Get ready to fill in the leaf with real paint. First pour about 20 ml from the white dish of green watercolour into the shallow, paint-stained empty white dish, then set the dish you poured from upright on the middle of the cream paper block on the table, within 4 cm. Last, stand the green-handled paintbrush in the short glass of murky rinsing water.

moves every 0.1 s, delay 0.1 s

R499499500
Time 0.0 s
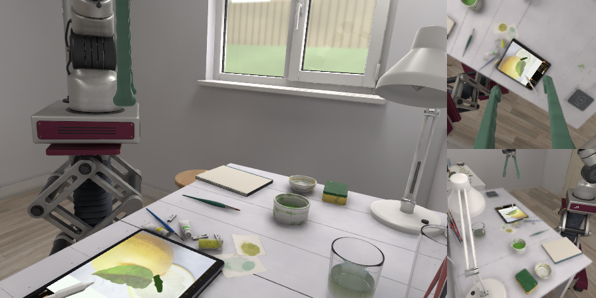C516 R466516363499600499523499403096e427418435

R501502502501502500500
R505506506501504500492
R513513513502509501500
R522519520503514501492
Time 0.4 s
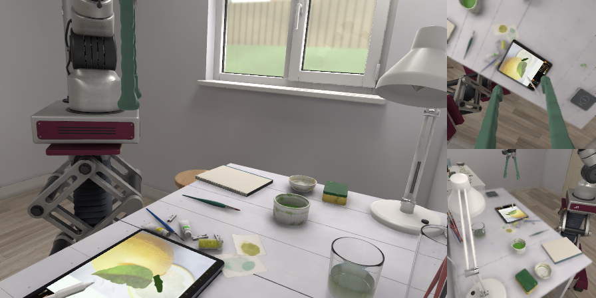C516 R469518366499600501516501401088e429418435

R529525526504518502500
R532528529504521502492
R533529530504522502500
R534530531504522502493
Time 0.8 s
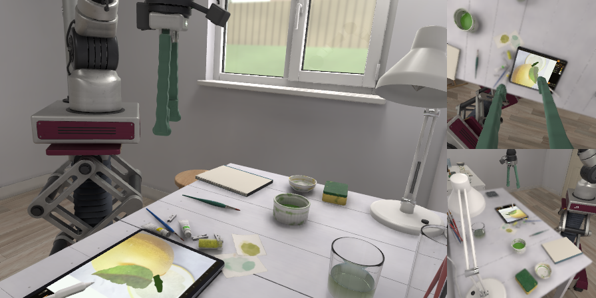C516 R483530378497600507486507401072e440422436

R534530531504522502500
R534529531505522502492
R533528530505522501500
R534529530504522501493
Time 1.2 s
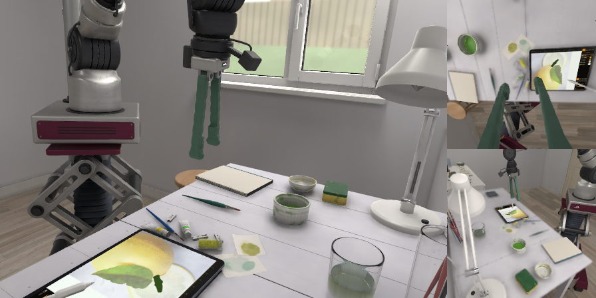C516 R498544392497599515454512412057e452428437

R534530531504522501500
R534529530504522501492
R534529530504522501500
R534529530504521501492
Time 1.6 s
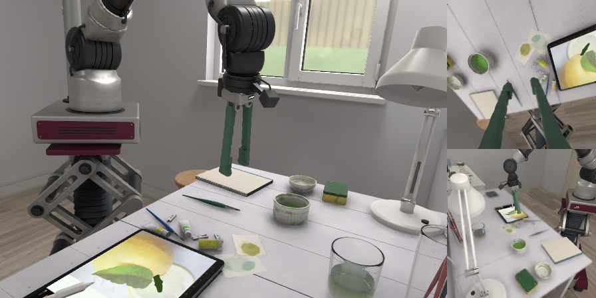C516 R512555404500598520430515430042e460433438

R535529530505521501500
R535529530505522501494
R532527528504521501500
R530524526503519501500
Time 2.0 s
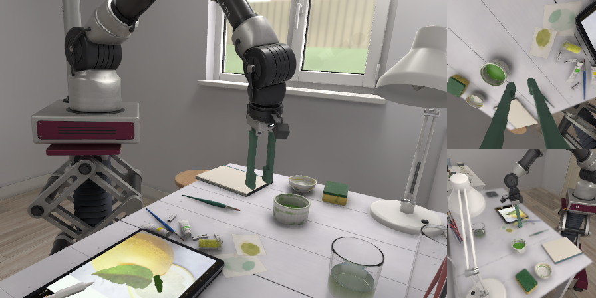C516 R527569418504596527411516457028e472443441

R523519521503516501500
R515513514502511500500
R507506507
R501502502500502499497
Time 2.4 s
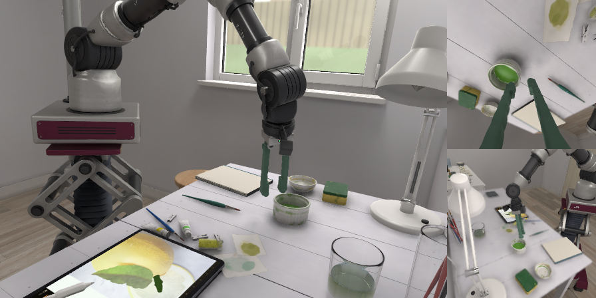C516 R536576427508595529404515477028e479450444

hold
hold
hold
hold
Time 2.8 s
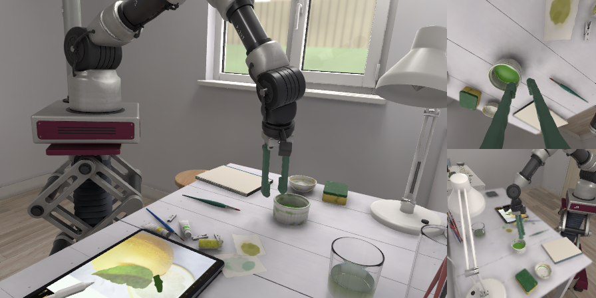C516 R537577427509595528404516478025e479450444

hold
hold
R498498499
R497498499
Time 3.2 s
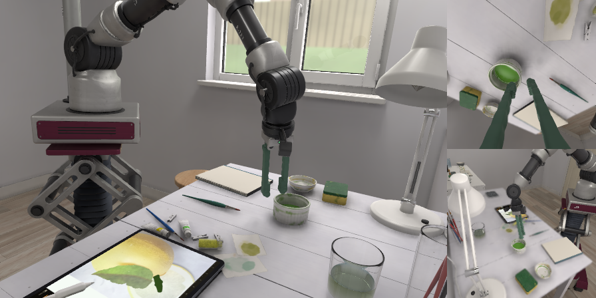C516 R537577427509595528404516478025e479450444

hold
hold
R499500500
R501502500
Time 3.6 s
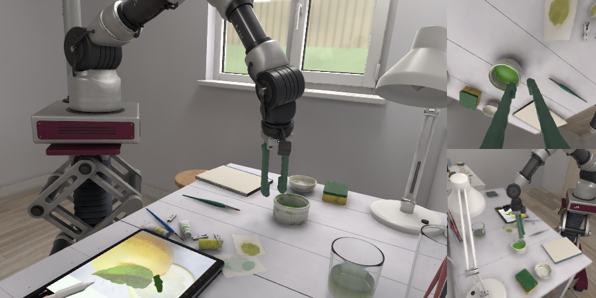C516 R536576426509595528404516478025e479449444

R502505501
R503511501
R503516501500499500500
R502518501
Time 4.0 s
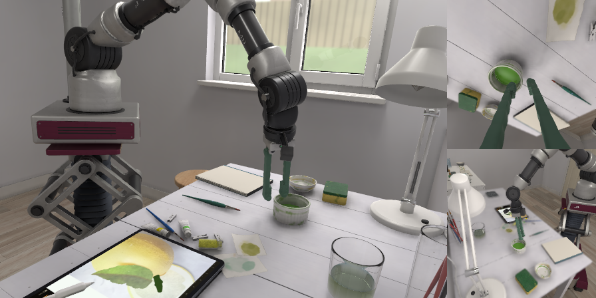C516 R538580427509595528404515478025e480452444

R500517500
R498513500
R498508500
R499503500
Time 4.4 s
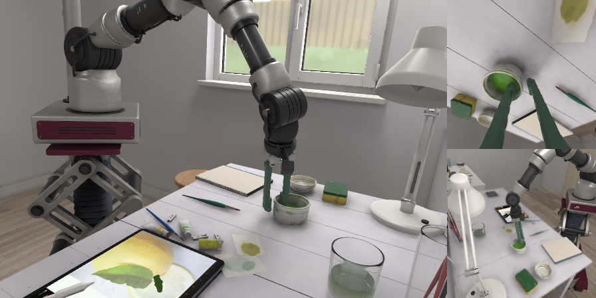C516 R538587427508595529404515477025e483458442

hold
R499499500500500500475
hold
R498499500
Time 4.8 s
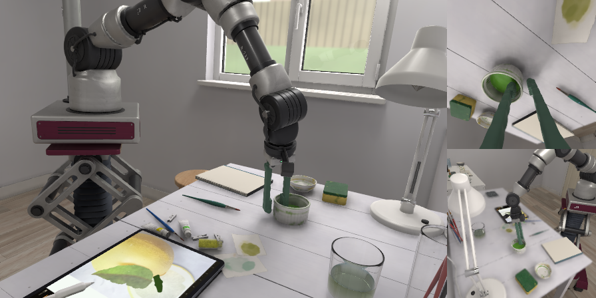C516 R539588427508595529404515477011e483458442

hold
hold
hold
R499498500
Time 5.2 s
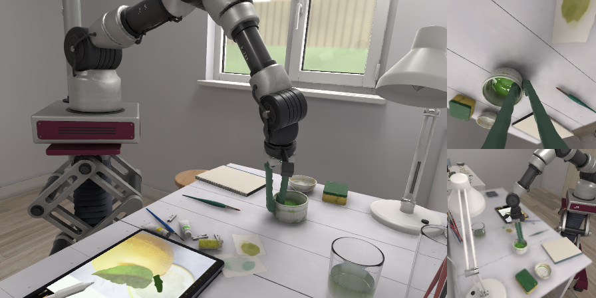C516 R538588427508596529404515477003e483458442

R499495500
R499491501
R501486505
R504481511500501499500
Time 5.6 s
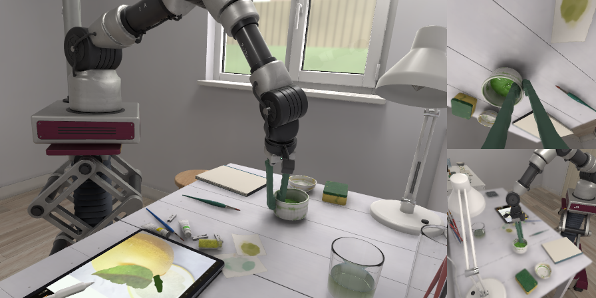C516 R539585428508596528404515477003e482456444

R508478518499501498500
R512477525498500498500
R515482531496500499500
R518487534493500498500
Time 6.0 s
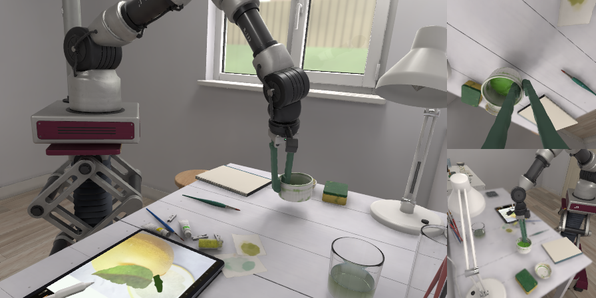C516 R544576438510596525404516477003e483448453

R518491534490500497500
R516494532487500497500
R515496529485500497500
R514497525484500496500
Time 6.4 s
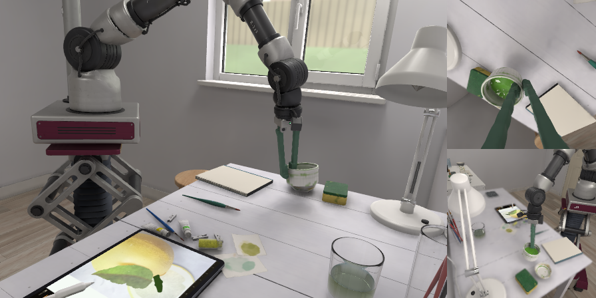C516 R552574453514599506405516474003e486442473

R512497521483500496500
R511497519483500496500
R509497517484500496500
R508497514487500497500
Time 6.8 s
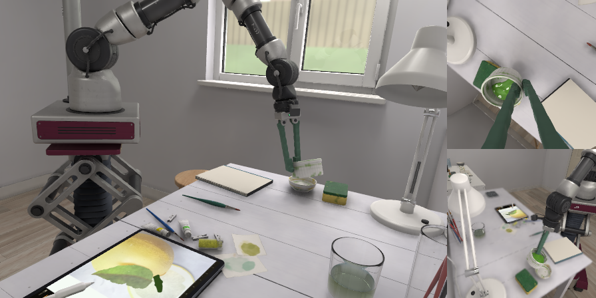C516 R557574461520597485405515471003e488442492

R505497509491500498500
R503497505494500498500
hold
R498499500499500499500
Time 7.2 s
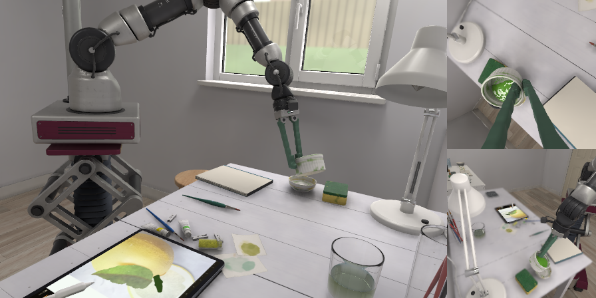C516 R559573465522594473406514469003e488445510

hold
hold
hold
hold
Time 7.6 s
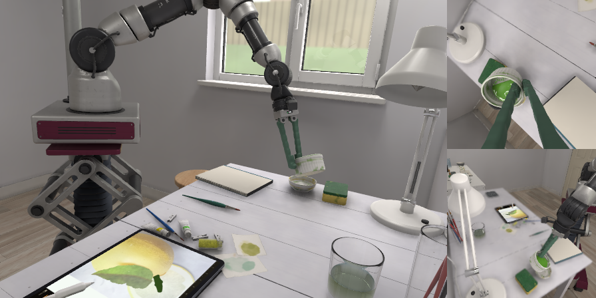C516 R559574465523594473406514469003e488445511

R499498499498501501500
R499498499496503502500
R499498500494505504500
R498498499491506505500
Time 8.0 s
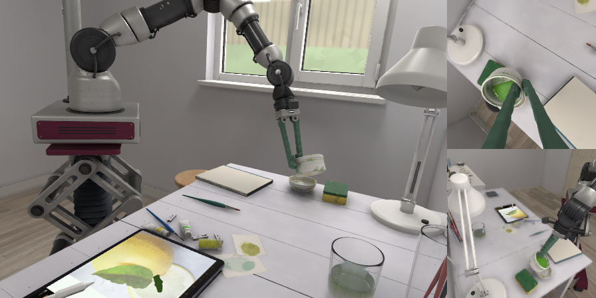C516 R559574464519593469405510472003e488448514

R498497500489505504500
R498497501488503502500
R498497501488502499500
R498498502488500497500
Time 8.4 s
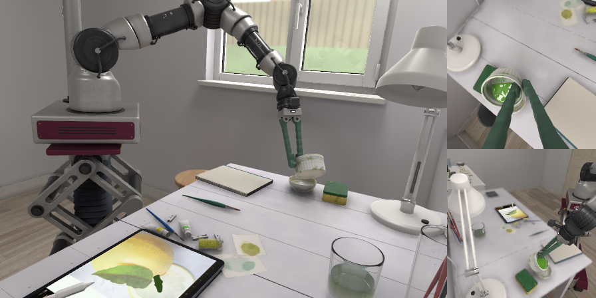C516 R559573464512586451403500477003e488461533

R498498502488500497500
R498497502488500497500
R499497502489500497500
R499498502490500497500
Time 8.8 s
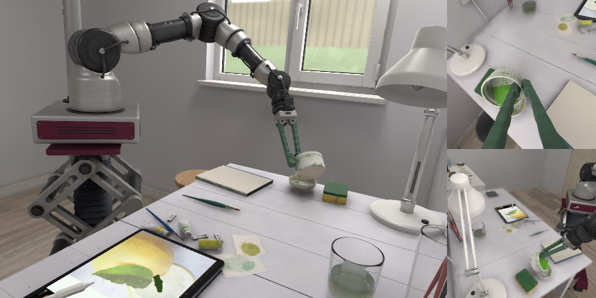C516 R559573465515576437403501477003e484472546

R499498502492500498500
R498498501494500499500
hold
hold
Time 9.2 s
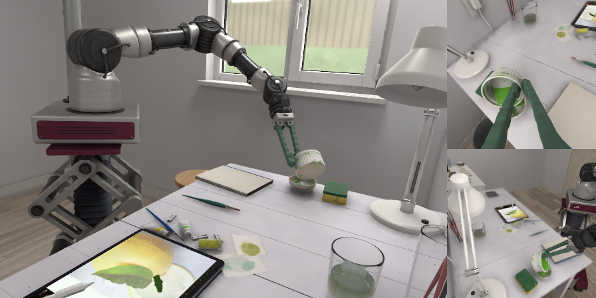C516 R559573466516570430403500477003e482478552

R499498500
R499498500
hold
hold
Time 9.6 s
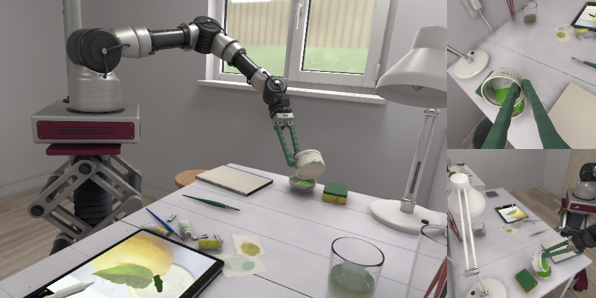C516 R559573466516570430403500477003e482478552

hold
hold
R498498499502500500500
R498499498505500500500
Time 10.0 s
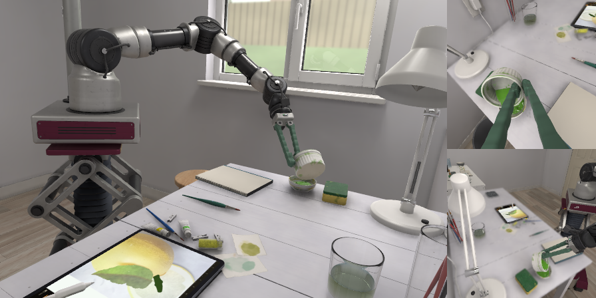C516 R559573466516570431403500477003e482478552

R499499497509500501500
R499499496513500502500
R499499495516500503500
R499499495517500503500
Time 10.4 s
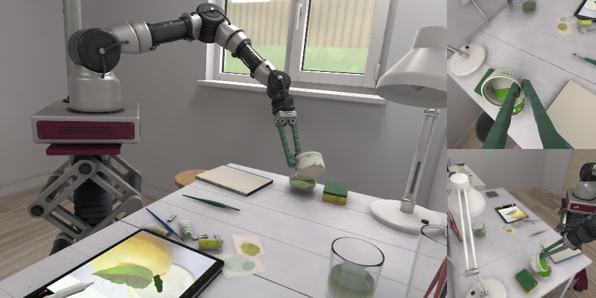C516 R559573465514580442403500477003e485469544

R500498496516500503500
R499498497515500503500
R499498498511500502500
R499498498507500500500
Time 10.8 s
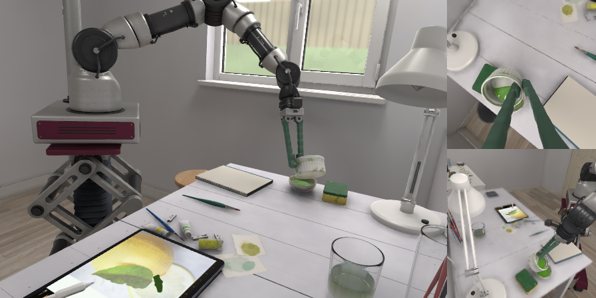C516 R559573464509592462403500478003e490456524

hold
R498499500501500500500
hold
hold
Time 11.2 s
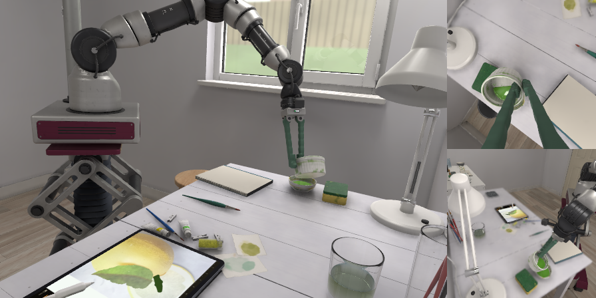C516 R559573464508594466403500478003e490454518

hold
hold
hold
hold
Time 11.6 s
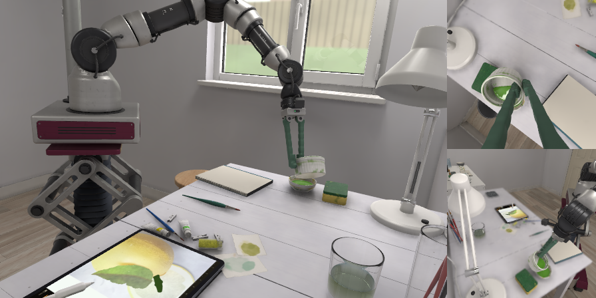C516 R559573464508594466403500478003e490454518

R497498500502499500500
R494499501505498500500
R489499502509497501500
R485500503512496502500
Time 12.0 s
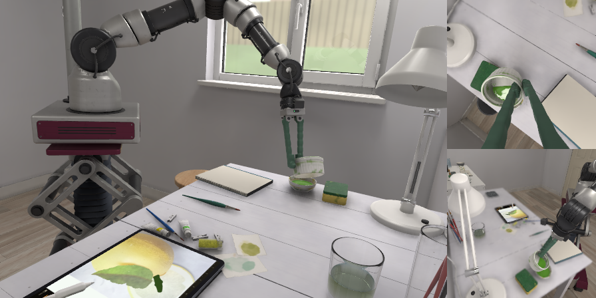C516 R557574464508596473403501475003e490450513

R483500504515495503500
R480501505517494503500
R477500506517493503500
R473500507516492503500
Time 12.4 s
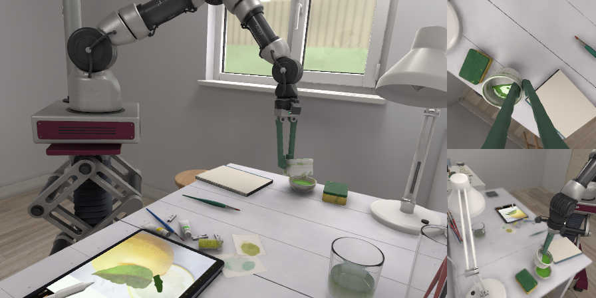C516 R551574466505600493405502468003e489444500

R467502509514491504500
R461503510512489504500
R455504511510487504500
R451505512508487504500
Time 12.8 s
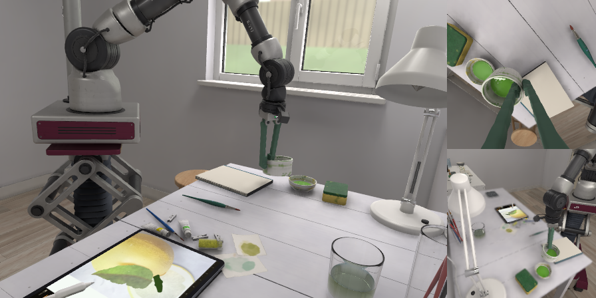C516 R533575471497599514413504452003e484437481

R451508512506487504500
R455509512505487504500
R461510510504489503500
R468512507503491502500
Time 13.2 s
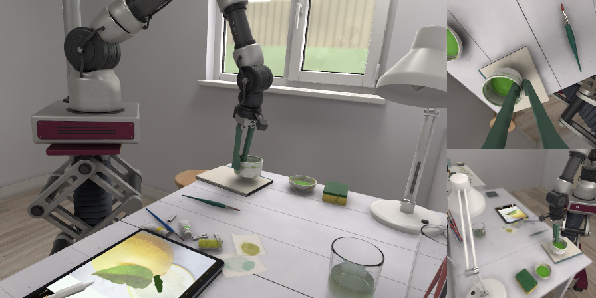C516 R516579475490598519422504438003e482435477

R478512504502494501500
R487510503501497500500
R493506501
R497503500500499500500
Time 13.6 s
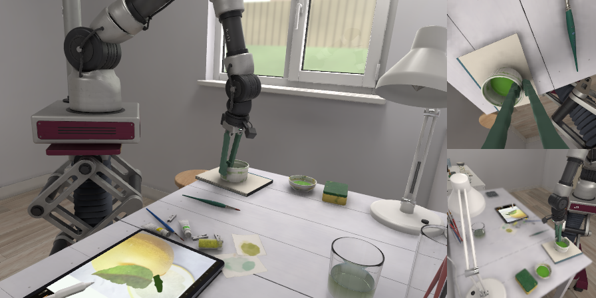C516 R508584477487597520427505432003e482437473

R498500500
hold
hold
hold
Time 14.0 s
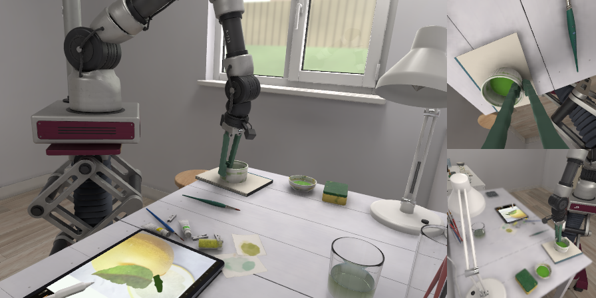C516 R508585477487597520427504431003e483438473

hold
R499500500
R499501500
R499503500
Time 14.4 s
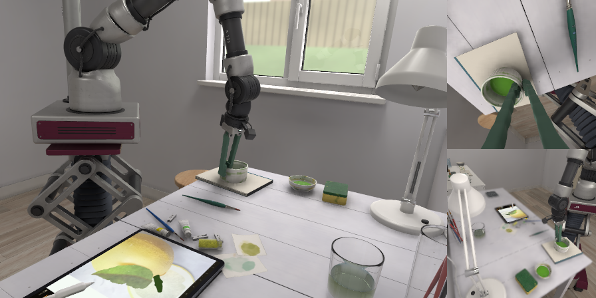C516 R508585477487597520427505431003e483438473

R498499500
hold
R499499500
hold
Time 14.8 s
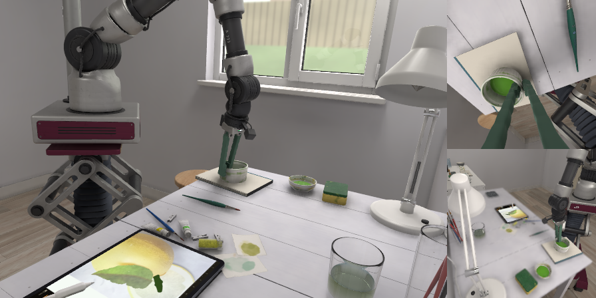C516 R508585477487597520427505431003e483438473

hold
hold
hold
hold
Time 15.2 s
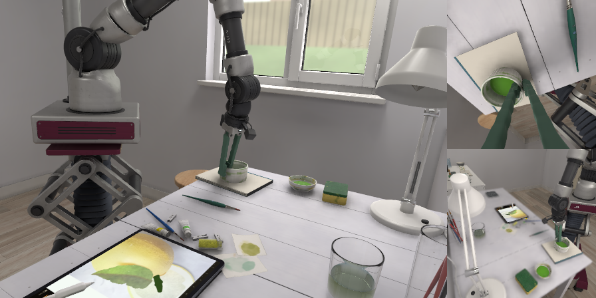C516 R508585477487597520427504431003e483438473

R499500499500500500520
hold
R498499500
R498499500
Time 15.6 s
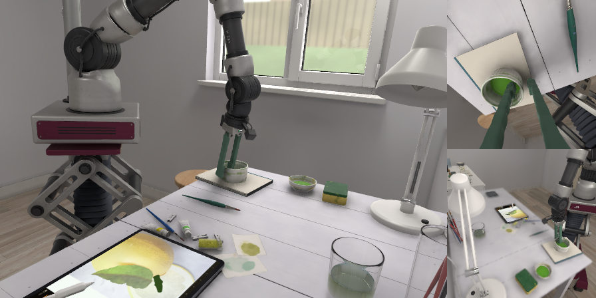C516 R508585477487597520427504431026e483438473

hold
hold
hold
hold
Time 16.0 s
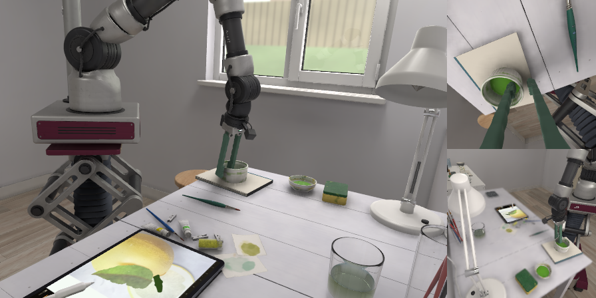C516 R508585477487597520427504431026e483438473

R499495500
R499490499
R497485496499500498500
R496483492496499496500
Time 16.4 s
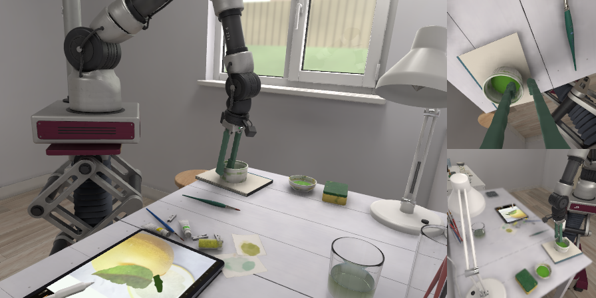C516 R508582477487597520427504431026e482436474

R495487484492497492500
R493494476489495488500
R491502469486495485500
R489508464484494483497
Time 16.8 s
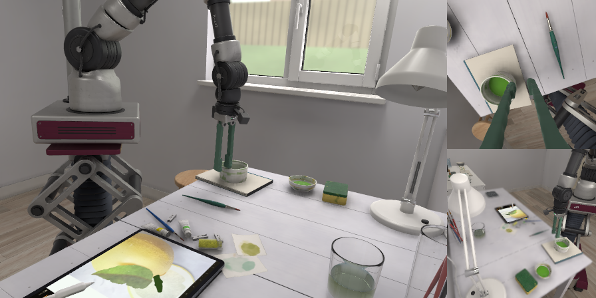C516 R506578469501600507432506427026e475429474

R488510463483493483500
R489510463483493483500
R489512464483493484500
R490513466485494485500
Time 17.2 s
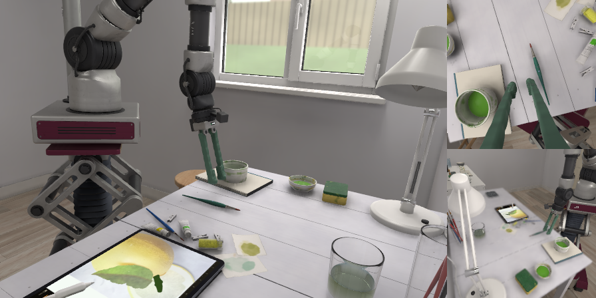C516 R503582454528595485441504419023e472430461

R491514470487495487500
R492513475490496490500
R494510483493498494500
R496507490496499496500
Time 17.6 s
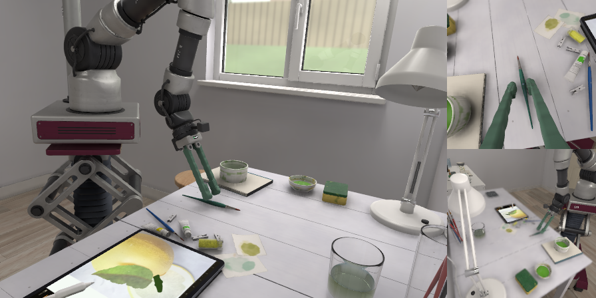C516 R500589442546585473447501415023e479447447

R497503494
hold
R498499499499500500500
hold
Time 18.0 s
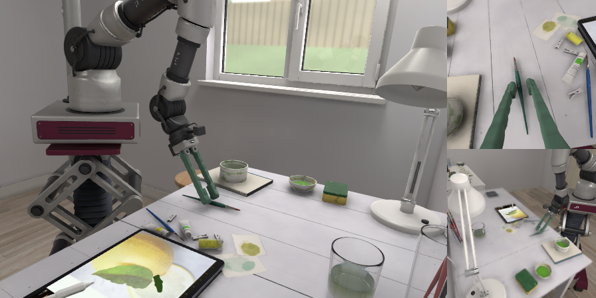C516 R500589441548583471447501415023e480449446

hold
R499500499
hold
R500500500
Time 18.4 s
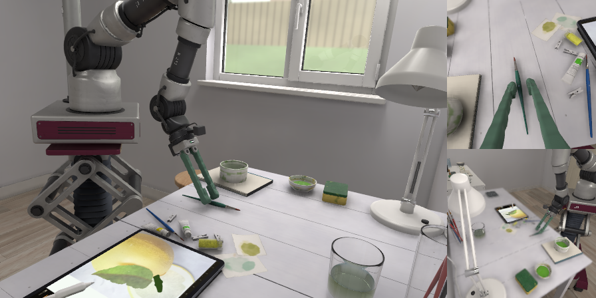C516 R500589441547583471447500415023e480449446

R502500501500499500500
R503500501
R504500501500499499500
R503501501
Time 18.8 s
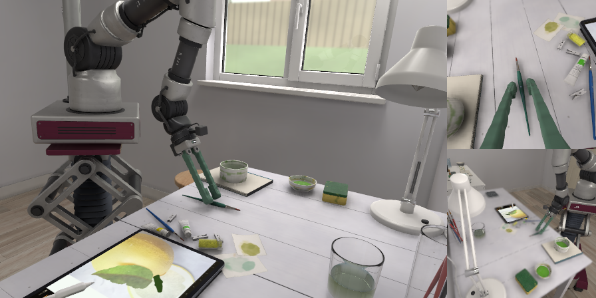C516 R502590442548583472448501414023e481449447

R501503500
R500504500
R498505499
R498505499
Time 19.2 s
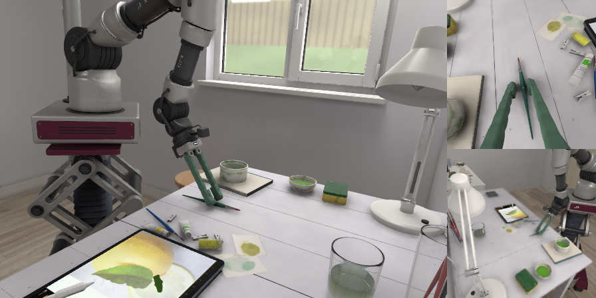C516 R502591442548583472449501414023e482452447

R498505499
R499499500
hold
hold
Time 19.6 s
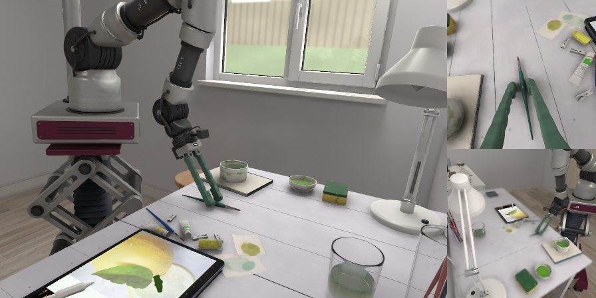C516 R502591442549583472449501414023e482452447

hold
hold
hold
R498500498
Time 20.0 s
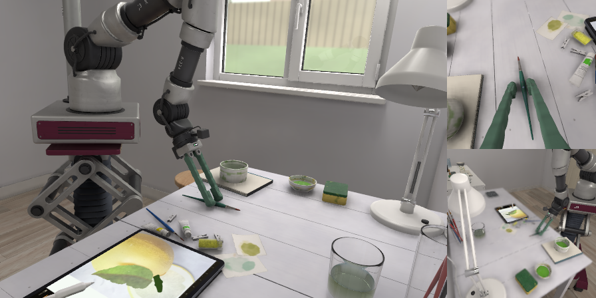C516 R502592442548583472449501414023e482452447

R498501498499500500486
hold
hold
R498501498500500500497
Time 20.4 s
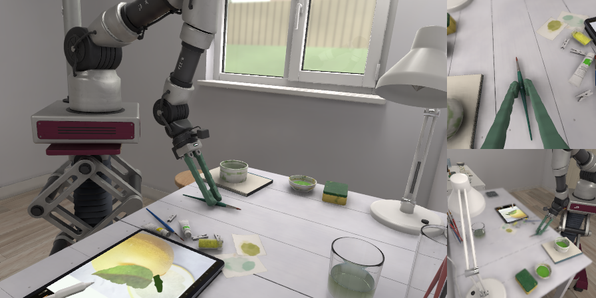C516 R502592442549583471449500414010e482452447

hold
hold
hold
R498497499
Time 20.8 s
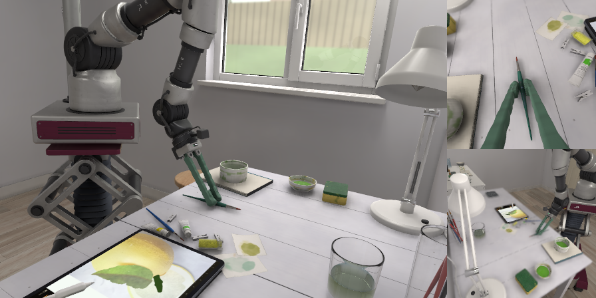C516 R502592442549583472449501414010e482452447

R499492498501501500500
R502486494503504499500
R506481489506508499500
R511480482510513497500
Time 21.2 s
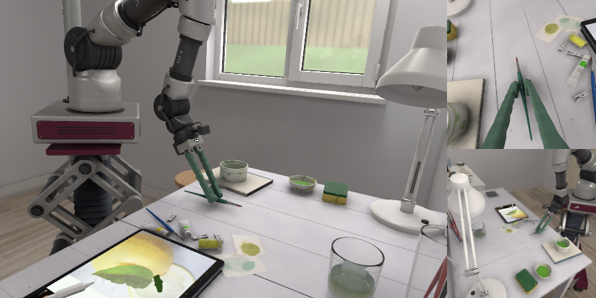C516 R503588440548583472445503416010e479448447

R515481477514518496500
R517483474516520496500
R518482472516521495500
R518482472516522495500
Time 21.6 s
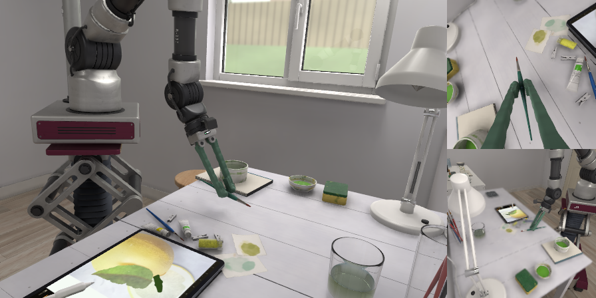C516 R511579430545586477425522437010e466436441

R518483472517522495500
R518484473517521495500
R517486475516521495500
R517487476516521495500
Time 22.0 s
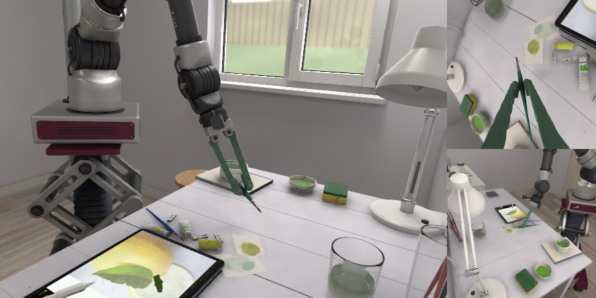C516 R520572418543589484412538472010e454432433

R516487476516521495500
R516487475517522495500
R516488477516522494500
R516488477516522494500
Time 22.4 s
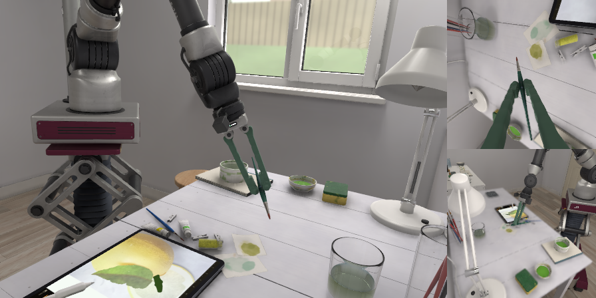C516 R528566407545589492412545513010e448433428

R515487476516521495500
R516487475516521495500
R517487477516521495500
R516487476516522495500
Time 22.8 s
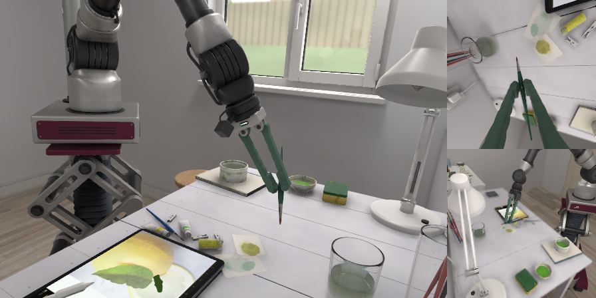C516 R535561397548587498425542551010e448436425

R516487476515522495500
R516487476515522495500
R517487475516522495500
R517488475516521495500
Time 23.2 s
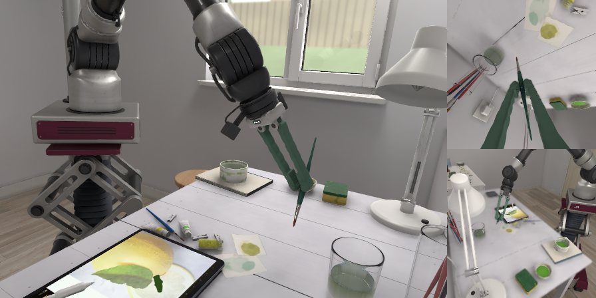C516 R543555386554584502450530581010e452440424

R518489474515520495500
R519490471513519495500
R521492469511517496500
R520495469510514497500
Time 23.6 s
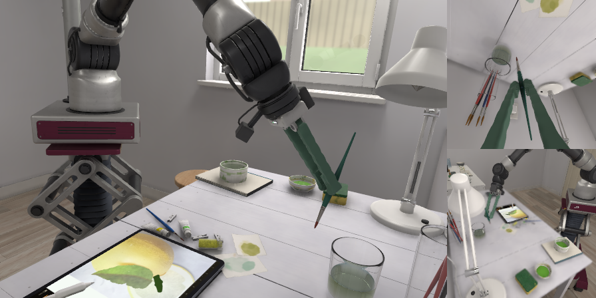C516 R553551373560580504480510598010e459450422

R519497472508511497500
R514498479505508497500
R508498487503506498500
hold
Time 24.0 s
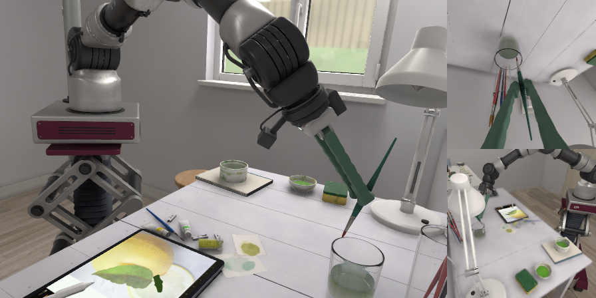C516 R560550364562578504492501600010e463459419

R499500499
hold
hold
R498499500
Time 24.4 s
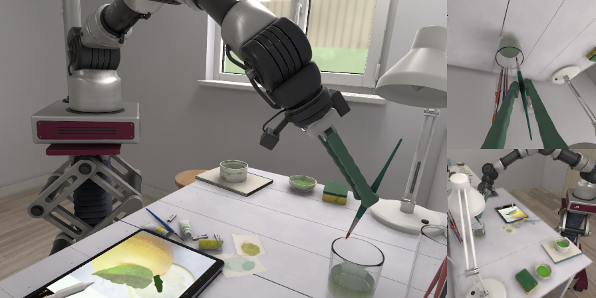C516 R560550363562578503494500600010e464460419

hold
R497502499
R496507498
R494516496
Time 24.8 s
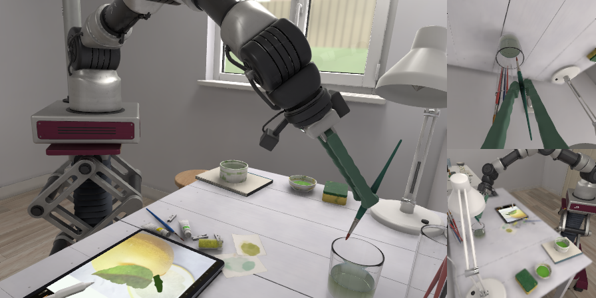C516 R560551363562578503494500600010e464460419

R492525494
R491531492
R491533491500500499500
R492529493
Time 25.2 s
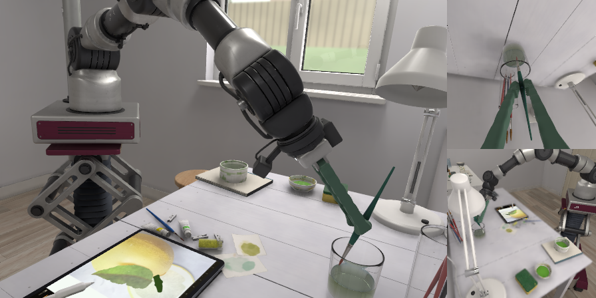C516 R557564359563578504494500600010e463470414

R494524496
R496516498
R497509500
R497504501500501500500
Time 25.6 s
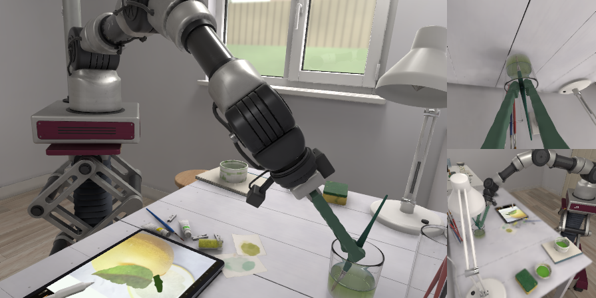C516 R556572358563578504494500600010e463476412

hold
hold
R498499501500500500500
hold
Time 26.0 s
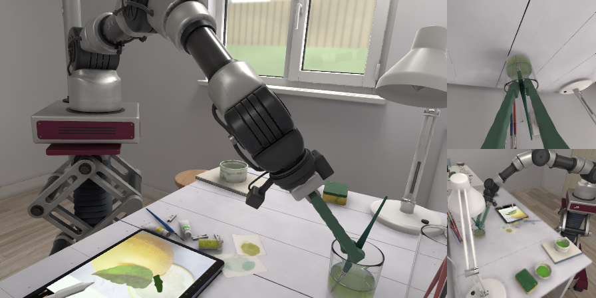C516 R556572358563577503495500600010e463476412

hold
hold
R498499500500500500507
hold
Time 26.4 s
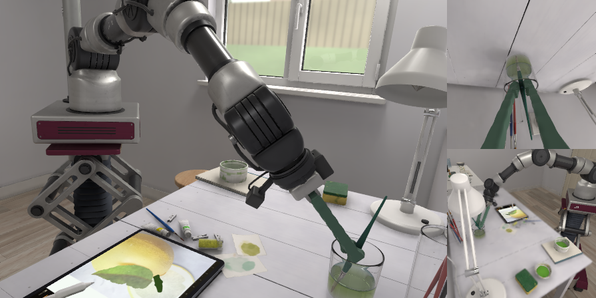C516 R556572358563577503495500600013e463475412

hold
R498500501
hold
R496497500
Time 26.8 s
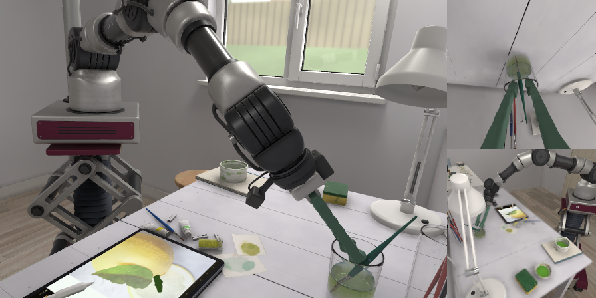C516 R556572358563577503495501600017e463475412

R494494500501500500506
R489486500
R485477499500500500528
R482467498
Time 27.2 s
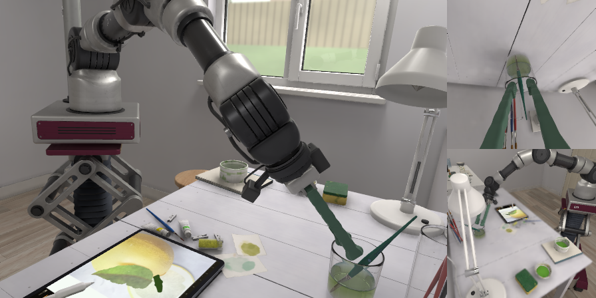C516 R553566358563577503495500600037e460469412

R480462499500500500533
R480461500
R481462500501500500521
R485471499
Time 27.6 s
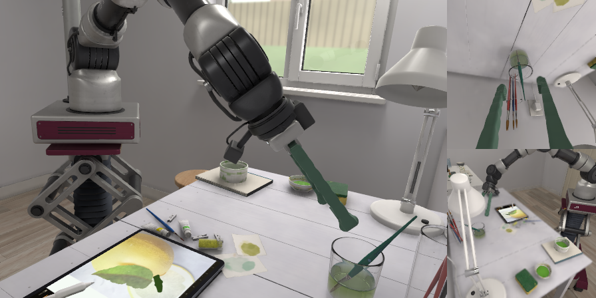C516 R546552357563577503495501600075e455458414

R490481499
R494492500
R497497500
hold
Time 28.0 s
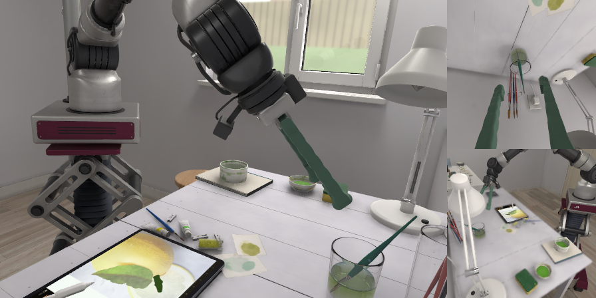C516 R542545357563577503495500600080e452451416

hold
hold
hold
R499499501
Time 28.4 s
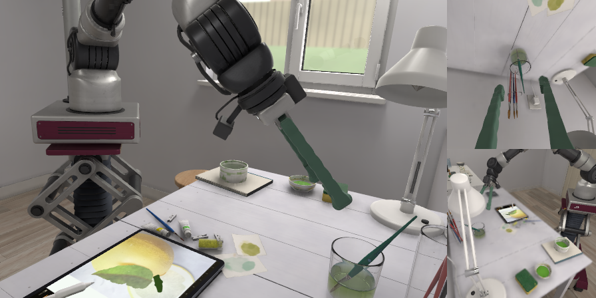C516 R543545357563577503495500600080e452452416

hold
hold
R498500500
hold
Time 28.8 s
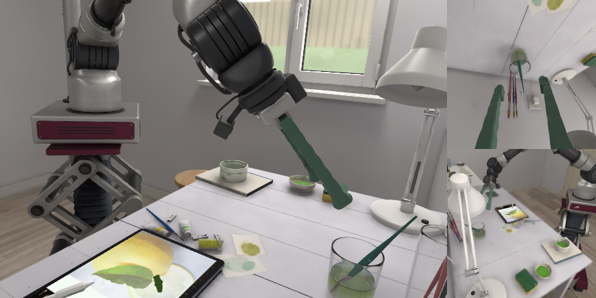C516 R543545357563577503495500600080e452451416

hold
hold
hold
hold
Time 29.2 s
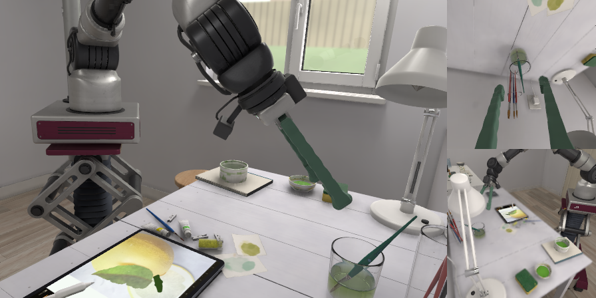C516 R543545357563577503495500600080e452452416

hold
hold
hold
hold
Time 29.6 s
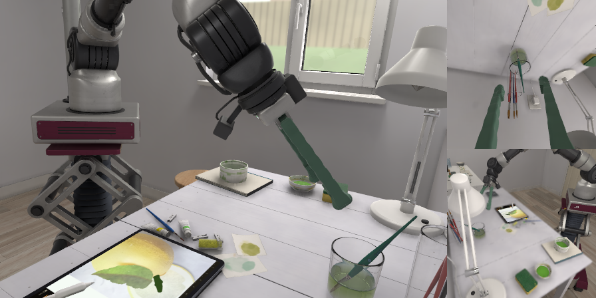C516 R543545357563577503495500600080e452452416

hold
hold
hold
hold
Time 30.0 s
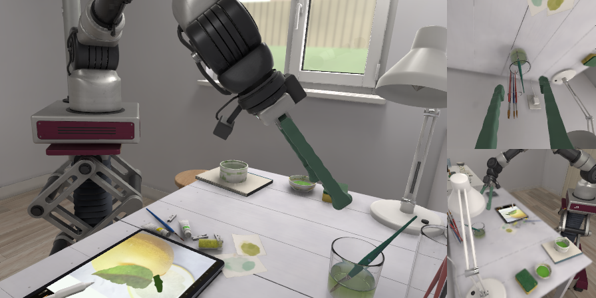C516 R543545357563577503495500600080e452451416

hold
hold
hold
hold
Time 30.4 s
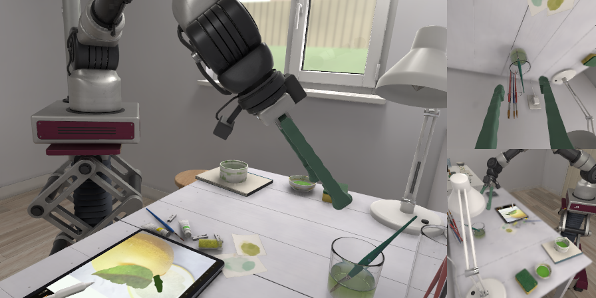C516 R543545357563577503495500600080e452451416

done
